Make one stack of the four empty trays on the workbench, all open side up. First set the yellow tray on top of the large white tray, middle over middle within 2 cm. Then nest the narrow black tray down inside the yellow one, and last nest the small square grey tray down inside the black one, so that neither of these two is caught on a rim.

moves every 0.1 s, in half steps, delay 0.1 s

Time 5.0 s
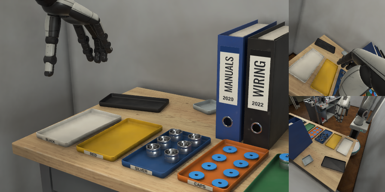C519 R452579542499600500557501582136t521485675i530648677m506649678r482650673l460647646e343504471

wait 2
Ri501500500m501500500r500485502l500497502
Ri503500500m502500500r501441491l502469509
Rm503500500r502416458l509424494
Ri503501500r503429424l511413454
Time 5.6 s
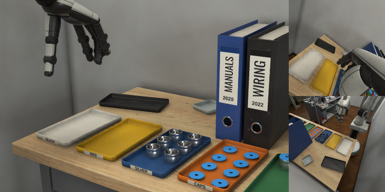C519 R452579542499600500557501582136t521485675i532648677m507649678r483609671l461627654e343504471

Rr501467433l506445432
Rr501494465l502484452
R500500500r501500492l499502479
Ri500499500r501500498l501501494
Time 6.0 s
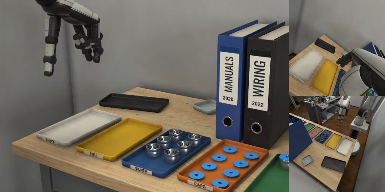C519 R452579542499600500557501582136t521484675i534648677m509649678r485557596l469554590e343504471

R500504503500504500500t500506502i500494501m500494500l501501495
R504512508501512498500t500511502i500489501m500488500
R506524515501522498500t500511501i500493499m500488500
R507534523502530497500t500511500i500496498m500488500
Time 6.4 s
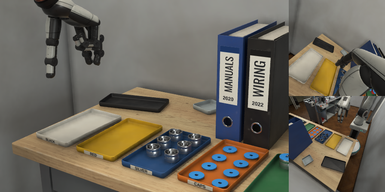C519 R453582544499600500565500576121t522494677i534635679m509638678r486557594l470555585e344504470

R509538527504534495500t500509499i500494498m500488500
R509538527504534495500t500511500i500489500m500488500
R509538527504534495500t500512500i500488500m500488500
R508536526504532495500t500512500i500487500m500488500
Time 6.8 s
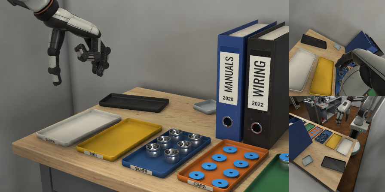C519 R455590549502600501582498557096t522507677i533625678m509624678r486557594l470555585e347504469

R507534528504530495500t500511500i500488500m500488500
R508534526502530494500t500510500i500488500m500488500
R508534526501530496500t500510500i500488500m500488500
R508536526501530496500t500510500i500488500m500488500
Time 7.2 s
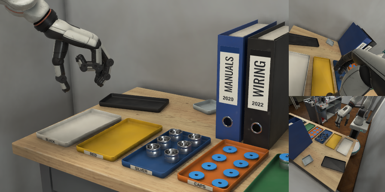C519 R457598555505600502593495536067t522521677i533609678m509608678r486557594l470555585e353503470

R508538529502534494500t500509500i500488500m500488500
R510544533502540494500t500510500i500488500m500488500
R512550537500544493500t500510500i500488500m500488500
R514556541499548494500t500510500i500490500m500495500
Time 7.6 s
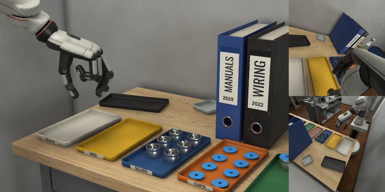C519 R459606561508600502599492512043t522531677i534596678m509595678r486557594l470555585e360502476

R514560544499552494500t500511500i500495500m500495500
R516562545498554493500t500501499m500498499
R516560545498552493500t500508498i499494499m500492498r500501497l500501498
R514556541498548493500t500503500i500499500m500499500r500501500l501500500
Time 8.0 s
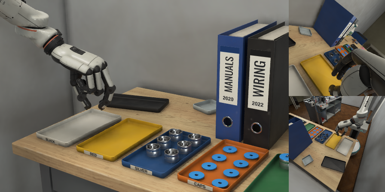C519 R463619570513599496595487473027t522540676i534589678m509589678r486557594l470555585e374504498

R510550533496542495500t500503501
R506538525498530496500t500501501r500500501l500500501
R505524516498520499500t500504499i500498499m500498499r500500499l500500499
R502508507500510500500t500502500i501500500m501500500r500499500l500500499
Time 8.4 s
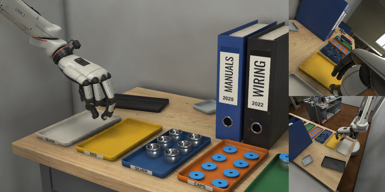C519 R465629577515598490582482446021t522545677i533587678m509587678r486557594l470556585e385515520

R502502501i500501500l501500500
Ri500501501m500501501r500500501
hold
R500498497
hold
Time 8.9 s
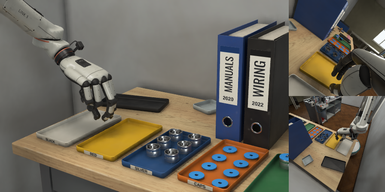C519 R465629578514598490582482445021t522545677i534587678m509587678r486557594l470556585e385515521

hold
R499496494
hold
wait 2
R502516497
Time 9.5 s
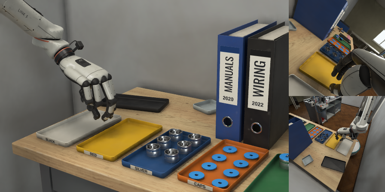C519 R465629577514598490582483445021t522545677i534587678m509587678r486557594l470556585e385515521

R505534494
R506548492
R505548494
R501542496
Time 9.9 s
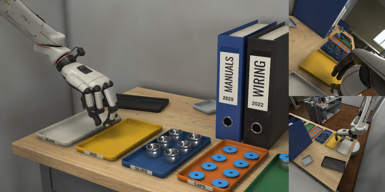C519 R466636577514598490582483445021t522545677i534587678m509587678r486557594l470556585e387517523

R500534497
R500518497
hold
Rt500497501
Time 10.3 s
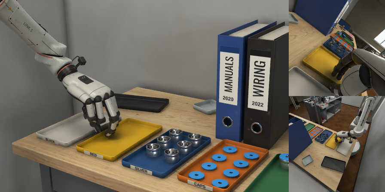C519 R466642577514599490582483445018t521548676i534587678m509587678r486557594l470556585e389519526

hold
Rt500500501i500496500m500497500
R501504496t500503501i500494500m500494500
R501502496i500493500
R501502496t500505500i500493500m500494500
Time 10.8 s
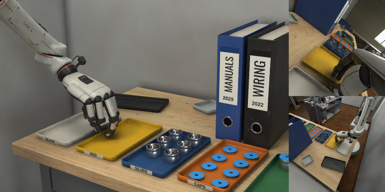C519 R466642577514599491582483445015t521548677i534584679m509585678r486557594l470556585e388519526

Rt500507499i500493499m500494499
Rt500504499i500493499m500494499
Rt500500499m500495500
Rt501505498i499498499m500499499r500500499
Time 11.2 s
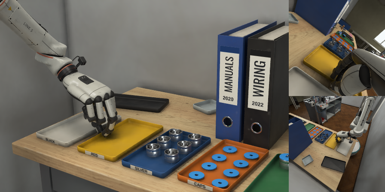C519 R467642576514599490582483445001t521553677i534575678m509576678r486557594l470556585e389519526

Rt502516495i498494497m500496497r500500496l500500497
Rt503526491i497490495m499492494l500500496
R500496497t503526490i497488495m499490494r500500496l501500496
R498486499498500496500t503524491m499489495r500500496l501501496
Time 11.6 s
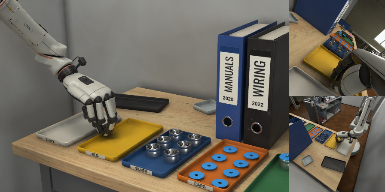C519 R467643576514598490582483445000t521557675i533575678m509576677r486557591l470556581e389519526

R497472498496500492500t503523491i497487495r500500496
R496460499494500491500r500501496l501501497
R497454500493500490500r500501496l500501497
R497460500493500490500
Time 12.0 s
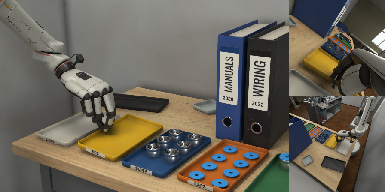C519 R466636576520597487581477446000t521557675i533575678m509576678r486557586l470557577e386518525

R498470499494500491500m499488493r499501496l500501497
R498484499
Rr499501497l500501497
hold
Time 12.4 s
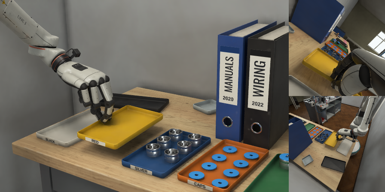C519 R466631576524596484580471447000t521557675i533575678m510576677r486558582l470558574e385517525

Rm498488494r500502498
R498498499
R486496509498502499500
R467496520r499502499l500501500
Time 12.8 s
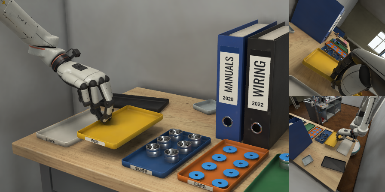C519 R466631577524596484580471447000t521557675i533575678m509576677r486560580l469559572e385518526

R444494538498502499500
R424494553500504500500
R410496565500504500500
R403500567498504499500
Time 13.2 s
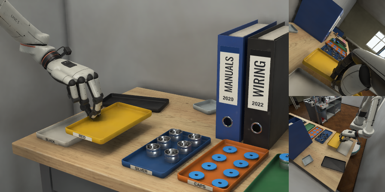C519 R455630584525595483578470445000t521557675i533575678m508576677r485561579l469560572e381519529

R407500565498504499500
R418500558500504500500
R438502541t503522491
R461502525500502503500
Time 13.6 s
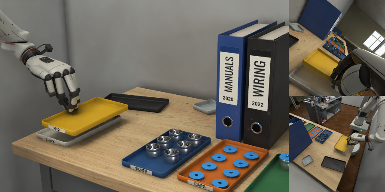C519 R436630598526595481576468443000t521557675i533575678m508576677r485561579l468560572e374525538

R482500511
hold
hold
hold
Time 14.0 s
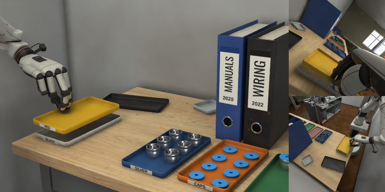C519 R430631602525595481576469443000t521557675i533575678m508576677r485561579l468560572e373527541

R501508498498500499500
R503520500498500496500
R502526501498500496500t502521492m499487493
R500522500498500496500
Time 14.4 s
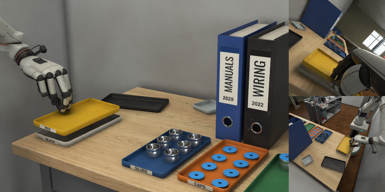C519 R431633602526595480575468443000t521557675i533575678m508576677r485561579l468560572e373528542

R501518498
R501516496
R501508496
R500500497
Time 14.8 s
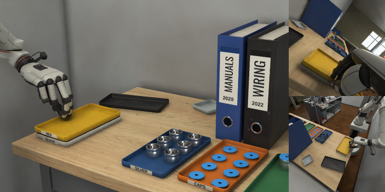C519 R431638603527594479575466443000t521557675i533575678m508576677r485561579l468560572e373531545

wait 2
Rt501511497i499493498m500494497
R501494498t500501500i500499500m500499500
Rt500499500i500501500m500501500
R500492497t500499500i499502500m500502500
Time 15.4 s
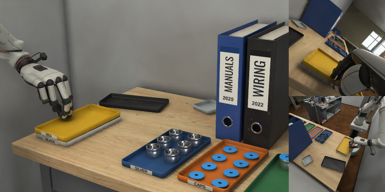C519 R431638603527594480575466443000t521555676i534576678m508577678r485561579l468560572e373531545

R500478497t500499499i499502499m500502499
R503458500t500498499i500503499m500503499
R520442513502488504500t500492500i500510500m500508500r500498505l501497503
R541440529502474507500m500508501l500498503
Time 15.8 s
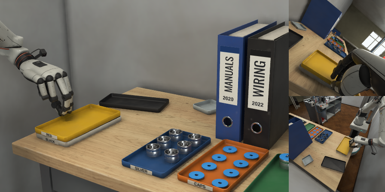C519 R431633603527594480575466443003t521554675i533578678m508579677r485561579l468560572e373529543

R565458547506458509500t501494501r500498510l500498506
R580482563507448510500r500499507l501499504
R586494568506442512500i501501500r500500505l502497505
R588494570506440512500r500500503l502498504
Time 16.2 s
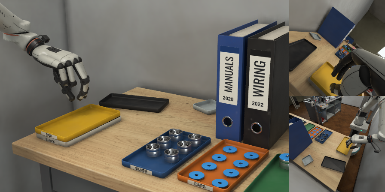C519 R446625616524597491592475471020t521546676i533587678m508587678r485558589l469557579e378524536

R586494565506440512500r500500503l501499505
R580496561504442511500l500500503
R574496551504440508500r500499502l500500502
R566498538505440506500
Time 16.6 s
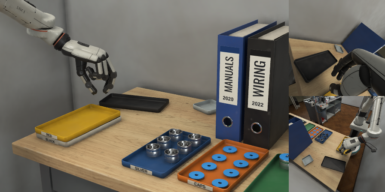C519 R463625631515599499598485514020t522546676i534588678m508587678r485558593l470555584e387524533

R556500525505442504500t500499500
R549502518503442502500
R537502508504450501500
R527500501506460499500
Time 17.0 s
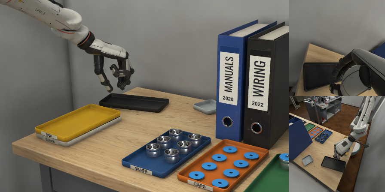C519 R473626637510599503586489550021t521545676i534588678m508587678r486557594l469555584e393524531

R521500496506466499500
R518502493506472499500
R513502493506474499500
R510502490503476500500
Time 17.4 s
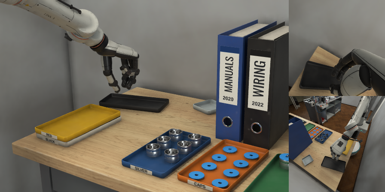C519 R478627637509599509567488573021t521545676i534588678m508587678r486557594l469555584e398524527

R508502489503478500500
R506504489503480500500
R505504486503480500500
R504504485504478501500
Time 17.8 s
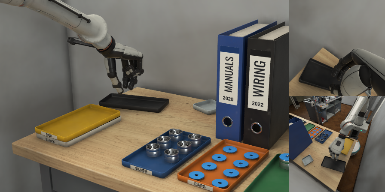C519 R480627635509599511554486583021t521545676i534588678m508587678r486557594l469555584e401524525

R505502484504478501500
R504502485504478501500
R503502487503482500500
R502502491503486500500
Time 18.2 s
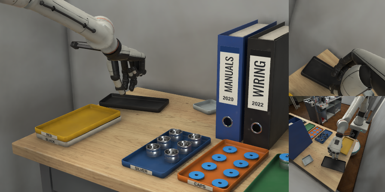C519 R481628633507599515540484590021t521545676i534588678m508587678r486557594l469555584e404525523

R499500494
hold
hold
hold
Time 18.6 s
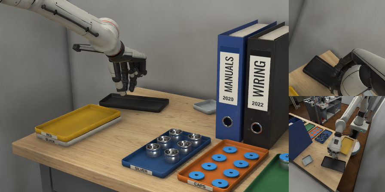C519 R481628632507598516536483592021t521545676i534588678m508587678r486557594l469555584e405525522

hold
R503516502
R506534505
R506550505
R506550505
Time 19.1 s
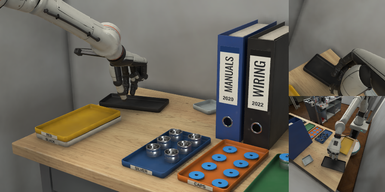C519 R482635633506599516536483592021t521545676i534588678m508587678r486557594l469555584e407528525

R503544502
R500534500
R498518499
R498504499
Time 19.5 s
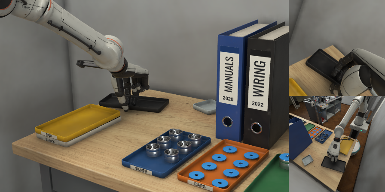C519 R483642634506599516536483592021t521545676i534588678m508587678r486557594l469555584e410531527

hold
Rt500500501
Rt500501501i500497500m501497500
R498504499t500504501i500495500m501495500
R498506499t500505500i500495500m500495500
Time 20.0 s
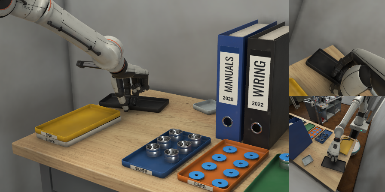C519 R483642634507598516536483592019t521546677i534587678m509586678r486557594l469555584e409531527

Rt500506500i500494500m500495500
Rt500506500i500494500m500495500
Rt500505500i500494500m500495500
Rt500506500i500494500m500495500
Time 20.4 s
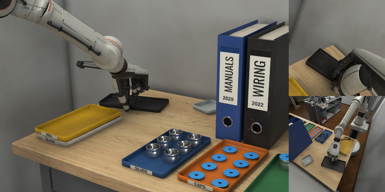C519 R483643634506599516536483592004t521553677i534578678m509578678r486557594l469555584e410532527

Rt500506500i499495500m500495500
Rt500501499i499498499m500499499
Rt501511496i498495497m499495497r500500498l501501499
Rt502521492i498490496m499491495r500500496l501501497
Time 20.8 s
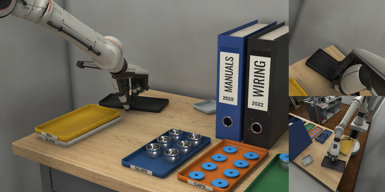C519 R483643634507599516536483592000t521555677i534576678m509576678r486557593l470555584e410532527

R498492499t503528489i497487495m499488494r500500496l501501496
R498478499m499488494r500500496l501501496
R500458500i497487495m499487494r500500496l501501496
R500448497r500501496
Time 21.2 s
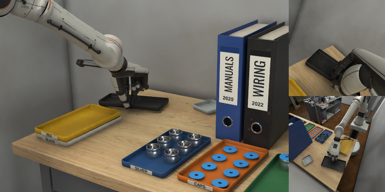C519 R483640634506599516536483592000t521557676i534575678m509576678r486557589l470556580e409531527

R500454497r500501496l500501497
R498472499r500501496l500501497
R500484500
Rm498487493r500501496l500501497
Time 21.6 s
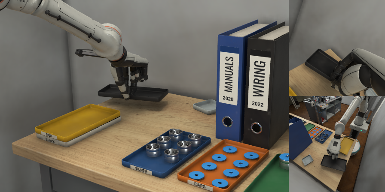C519 R483632634507599516536483592000t521557676i534575678m510576678r486558583l470558575e407528525

hold
hold
R493492487500492500500r499502498l500501499
R487486475500484500500
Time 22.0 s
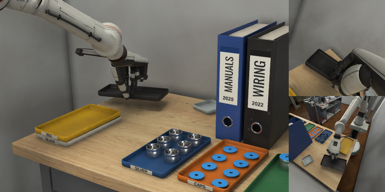C519 R482632633506599516534483593000t521557676i534575678m509575678r486559581l469559573e407527524

R479478459502472501500
R471474445500460500500
R465472433499450502500
R460470427496444502500
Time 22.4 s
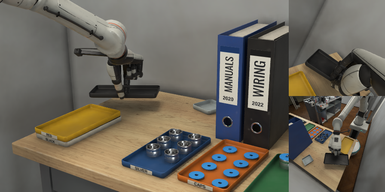C519 R476627623503598517507483598000t521557676i534575678m509575678r485560580l469560572e407523518

R460476424493444502500
R460482427493444502500
R459488428490444503500
R457490427487444500500
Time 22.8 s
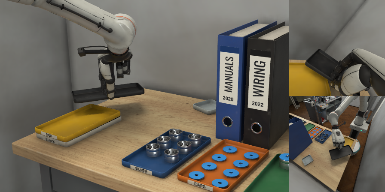C519 R467623607498599513466487593000t521557676i534575678m509575678r485560580l469560572e408522513

R458490430486444499500
R459492431487446497500
R461496435487450497500
R464498442487456497500
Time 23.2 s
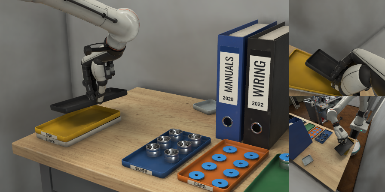C519 R459622592499600505432496574000t521557676i534575678m509575678r485560580l469560572e407520511

R474498458491468498500
R483498472493480500500
R491498486494490501500
hold
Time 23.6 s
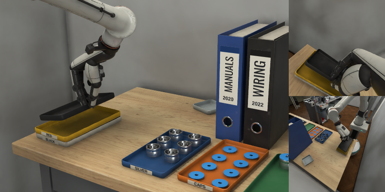C519 R455622585501600501421500561000t521557676i534575678m509575678r485560580l469560572e406520511

hold
hold
hold
hold
R496498499
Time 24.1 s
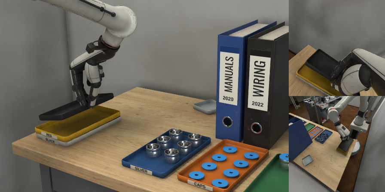C519 R455622585500600500421500561000t521557676i534575678m509575678r485560580l469560572e407520512

hold
hold
hold
R500516500
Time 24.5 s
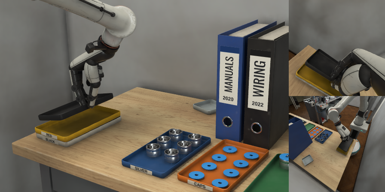C519 R454622585500600500421500561000t521557676i534575678m509575678r485560580l469560572e406520512

R499532502
R496540502
R495536504
R494532501
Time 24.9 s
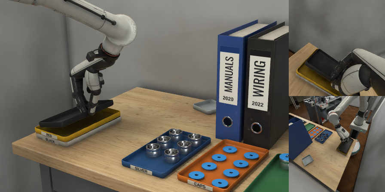C519 R454629586500600499421500561000t521557676i534575678m509575678r485560580l469560572e408522513

R496530499
R497524500
R498520499
hold
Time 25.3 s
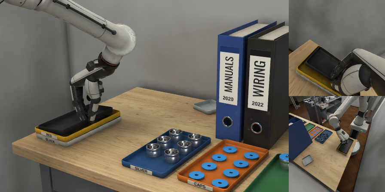C519 R454636587500600500421500561000t521556677i534574678m509575678r485560580l469560572e410524515

R500504497
hold
hold
Rt498498500i501505501m501506500r500501499
Rt498496500i500505501
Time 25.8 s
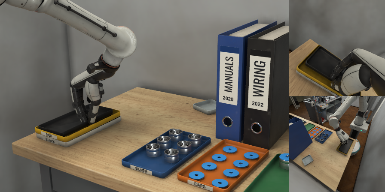C519 R454636586499600500421499561000t521556677i534574678m509575678r485560580l469560572e410524515

Rt498495500i499506501m502506500
Rt499495500i499506501m501506500
Rt500496501i500505501m501506500
Rt501498500i502505500m500506500
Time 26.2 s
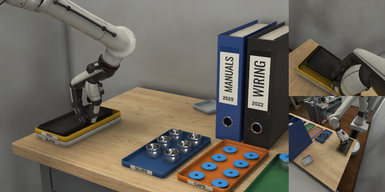C519 R454636586500600500421500561007t520552676i533580679m511582677r486561579l469560572e410524515

Rt502500501i504505500
Rt503503500i504505500
Rt503507500i503505500
Ri502505500
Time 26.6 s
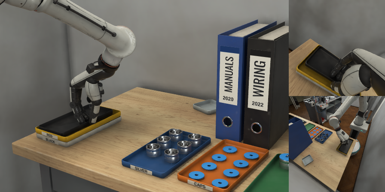C519 R454636586500600500421500561012t522553677i537586679m511588677r486561579l469560572e410524515

Rt499503500i501505500
Rt498500499i499502499
Rt497496499i497498499
R498496499t497491500i496495500
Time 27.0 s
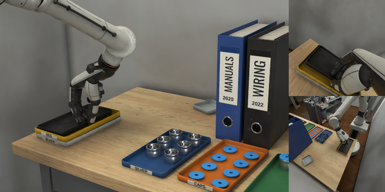C519 R454636586500600500421500561011t521557676i538590678m511588677r486561579l469560572e410524515

R498478499t499497500i498497500m499500500
R503458500500502500500i498500501m498501501
R526446509502516501500t500503500i498502500
R554446521503532502500i498502500m498501500
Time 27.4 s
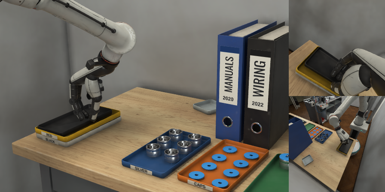C519 R454632587500600500421500562014t520552676i534587678m510588678r486561579l469560572e409523514

R578466529504546505500i497502500m498501500
R595486534505556504500m498501500
R598498537506560502500i498501500m498501500
R598498537508562499500
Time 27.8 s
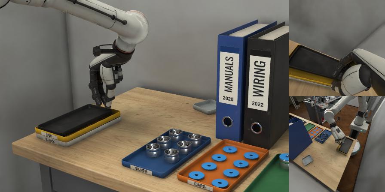C519 R470625593497600502445497583014t520554676i531589678m507589678r486561579l469560572e413526513

R598498537510560497500
R599498538510562497500
R601500539508562496500
R598500540509562494500
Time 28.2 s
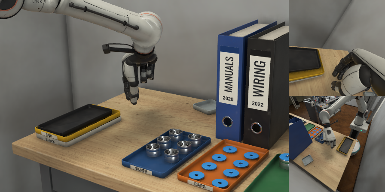C519 R494625603497600507493493600014t520554676i530590678m506590678r486561579l469560572e420532514

R597500541510562493500
R595500540509562492500
R588502537507556490500
R583502536507552490500
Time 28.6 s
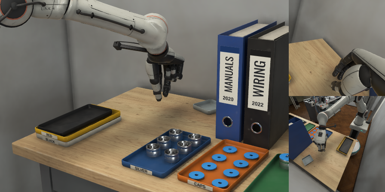C519 R513626611501599511533490594014t520554676i530590678m506590678r486561579l469560572e422536517

R576502533506548492500
R569502532504544491500
R564502531504542491500
R561502532504540491500
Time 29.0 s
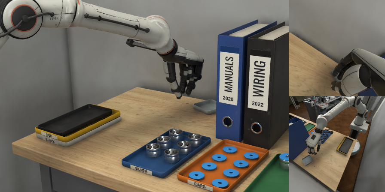C519 R532627619509599512566485573014t520554676i530590678m506590678r486561579l469560572e426547525

R556502525502536491500
R541502519500528493500
R526500512502518494500
hold
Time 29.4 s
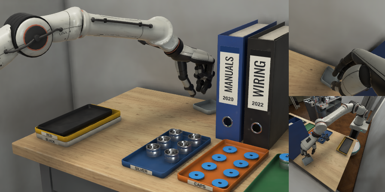C519 R542628623513599511580483557014t520554676i530590678m506590678r486561579l469560572e428558530

hold
hold
hold
R504520498t502492500i503498500m503498500r500497510l502497509
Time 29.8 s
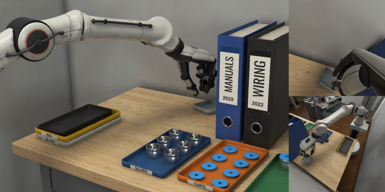C519 R544628624515598511582481554014t520554676i530590678m506590678r486561579l469560572e429559531

R508538496498498499500t502491500l501497509
R509556494498496499500i503498500
R508552496r500500503
R502548497r500500503l500500502
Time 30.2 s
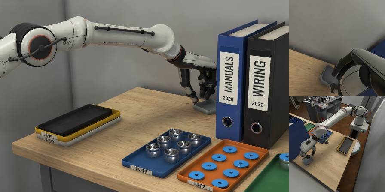C519 R545635624516598510581481556021t521546676i533588678m509588678r486558589l469556581e430564531

R501536498r500500503l500500502
R498520499r500500503l501500502
R498504499r500499502
Rl501499501
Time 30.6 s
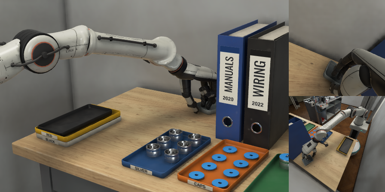C519 R546643624516598510581481556020t522546676i534587678m509588678r486557593l470556584e431567532

Rt500499501l500499501
Rt500500501i500496500m500497500
Rt500503501i500494500m500495500
Rt500504500i500494500m500495500
Rt500505500i500494500m500495500
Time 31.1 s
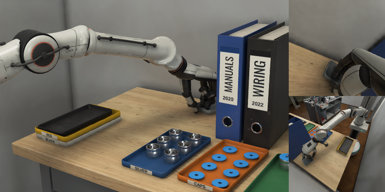C519 R546643624516598510581481556015t522547677i534583678m509584678r486557594l469555584e431567532

Rt500505500i500494500m500495500
Rt500504500i500494500m500495500
Rt500505500i500494500m500495500
Rt500505500m500495500
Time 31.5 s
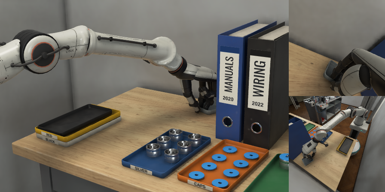C519 R546643624516598510581481556002t522553677i534576679m509578678r486557594l469555584e431568532

Rt500501500i499497499m500499500
Rt501510496i498493497m500496497r500500498l501500499
Rt502520492i497489495m499492495r500500496l501501496
Rt503527489i497487494m499488493r500500496
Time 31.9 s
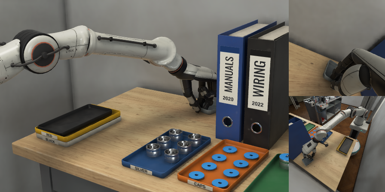C519 R546643624516598510581481556000t522554676i534573678m509576678r486557593l470555584e431567532

R497500498m499489494r500500496l501501496
R495490496i496487495m499488494r500500496l501501497
R495476496r500501496l501501497
R494456495r500501496l500501497
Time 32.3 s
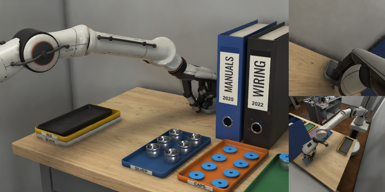C519 R546642623516598510581481556000t521556676i534574678m509575677r486557587l470557579e431567532

R490450493
R492456494i497486494m500489495r500501496l500501497
R494470495
R495484496r500501497l500501497
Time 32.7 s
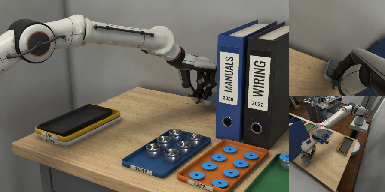C519 R545633622516598511581481556000t521556676i534573678m509575677r486558582l470558575e429560530

Rr499502498
hold
hold
Ri496487495m498489494r500502498
hold
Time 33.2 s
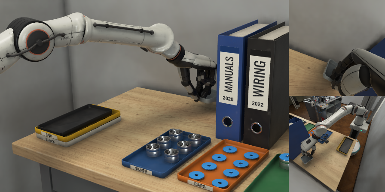C519 R545632622516598510581481556000t522556676i534573678m510575677r486560580l469559573e429559530

R497496500
hold
R498496499
hold
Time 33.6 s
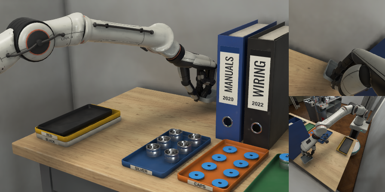C519 R545632623516598510581481556000t521556676i534573678m509575677r486561579l469559573e429559530

hold
R485496496502498501500
R469494491
R447488484499496502500
R423486479498494503500
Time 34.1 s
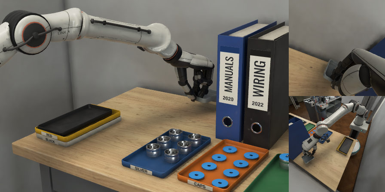C519 R538631621515598511580481557000t521556676i534573678m509575677r486561579l469559573e426550528

R401484475496492505500
R389484471496490505500
R386486471495490506500
R385488470494490508500
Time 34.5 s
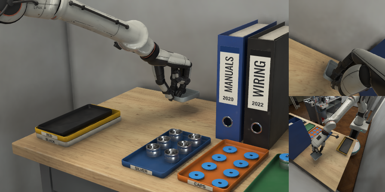C519 R519629616513599511577483562000t521556676i534573678m509575677r486561579l469559573e416534523

R385490470494490508500
R385492470494490508500
R385496470494492508500
R383498471494492508500
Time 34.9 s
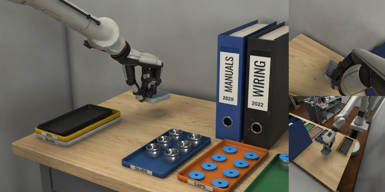C519 R494627609510599509573487567000t521556676i534573678m509575677r486561579l469559573e402519516

R385500470494490508500
R386500471492490507500
R383502471494490505500
R386502471495490506500
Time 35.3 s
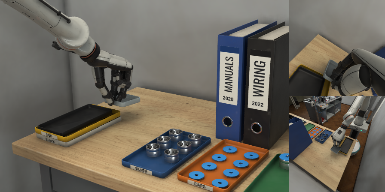C519 R469627602507600506569491572000t521556676i534573678m509575677r486561579l469559573e389510507

R397502474495492506500
R410502479495492506500
R431502485495494506500
R454500490
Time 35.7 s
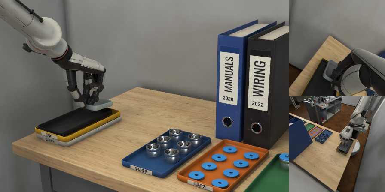C519 R449627597504600504564494576000t521556676i534573678m509575677r486561579l469559573e378505499

R478500496498498503500
hold
hold
hold
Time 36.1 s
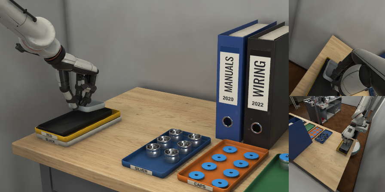C519 R445627596503600503564496577000t521556676i534573678m509575677r486561579l469559573e376504497

R498498499i496486494m499490495
hold
R498504496
R496518492
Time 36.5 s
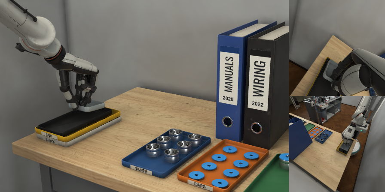C519 R444628596502600503563497577000t521556676i533573678m508575677r486561579l469559573e376504497

R494526491
R496526495
R500522497
R500522497
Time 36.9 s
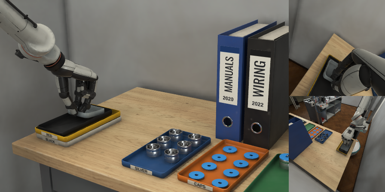C519 R444633595502600502563497577000t521556676i533573678m508575677r486561579l469559573e377505499

R500514497
hold
R500502497
hold
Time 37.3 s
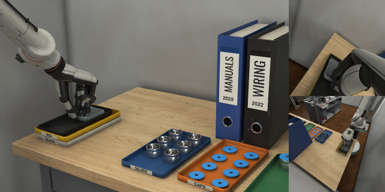C519 R444635595502600503564496577000t521555676i533573678m508575677r486561579l469559573e378505500

R498500499
hold
hold
R501498498t502513496i499493498m500495498
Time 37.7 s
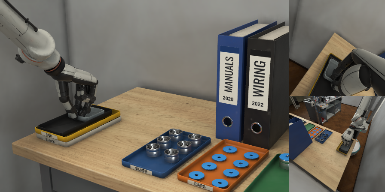C519 R444635595503600503563496577000t521555676i533573678m508575677r486561579l469559573e378505500

R501496498t499500500i500499500m500499500
Rt500499500i500501500m500501500
R498494499t500499499i500504500m500502499
R498486499t500499499i500505500m500503499
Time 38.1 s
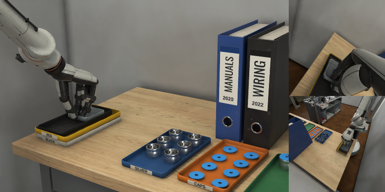C519 R444635595502600503564496577001t521553677i533574678m508576677r486561579l469559573e378505500

R500472497t500498500i500503500m500503500
R500448497t500492501i500513501m500508501r500498505l501498503
R500426497t501491501i500514501m500510501l501496505
R498416499t501494500i500510499r500497510l501498507
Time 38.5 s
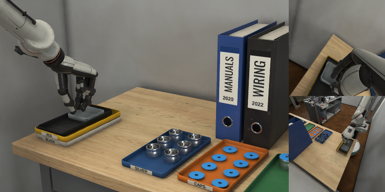C519 R444627595503600503564496577013t521548677i533583679m508582677r486560582l469558574e376504497

R498420499m501505500r500499506l500499504
R498438499r500500505l500500503
R500458500t500499500r500500503l500500502
R501482498r500500503l501500502
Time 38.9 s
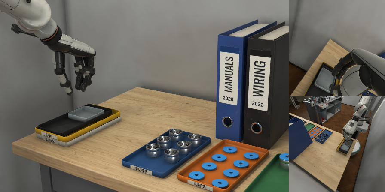C519 R443611595503600503564496577024t522544676i533589678m509589678r486558590l469556580e370502489

Rr500500503l501500502
Rr500499502l501500502
Rr500499502l500500503
hold
hold
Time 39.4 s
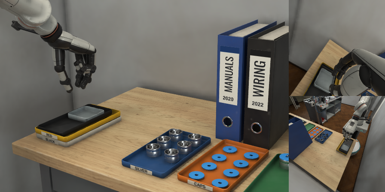C519 R444611595502600503563497577024t522544676i533589678m509589678r486557594l470556584e370502489

hold
R501500498
hold
hold
hold
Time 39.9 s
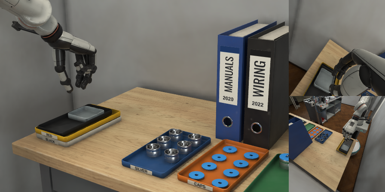C519 R444611595502600503563497577024t522544676i533589678m509589678r486557594l469556585e370502489

hold
hold
hold
hold
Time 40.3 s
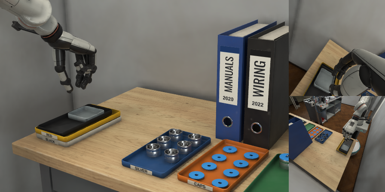C519 R444611595502600503563497577024t522544676i533589678m509589678r486557594l469556585e370502489

hold
hold
hold
hold
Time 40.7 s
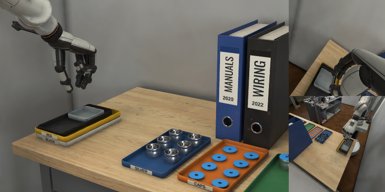C519 R444611595502600503563497577024t522544676i533589678m509589678r486557594l469556585e370502489

done
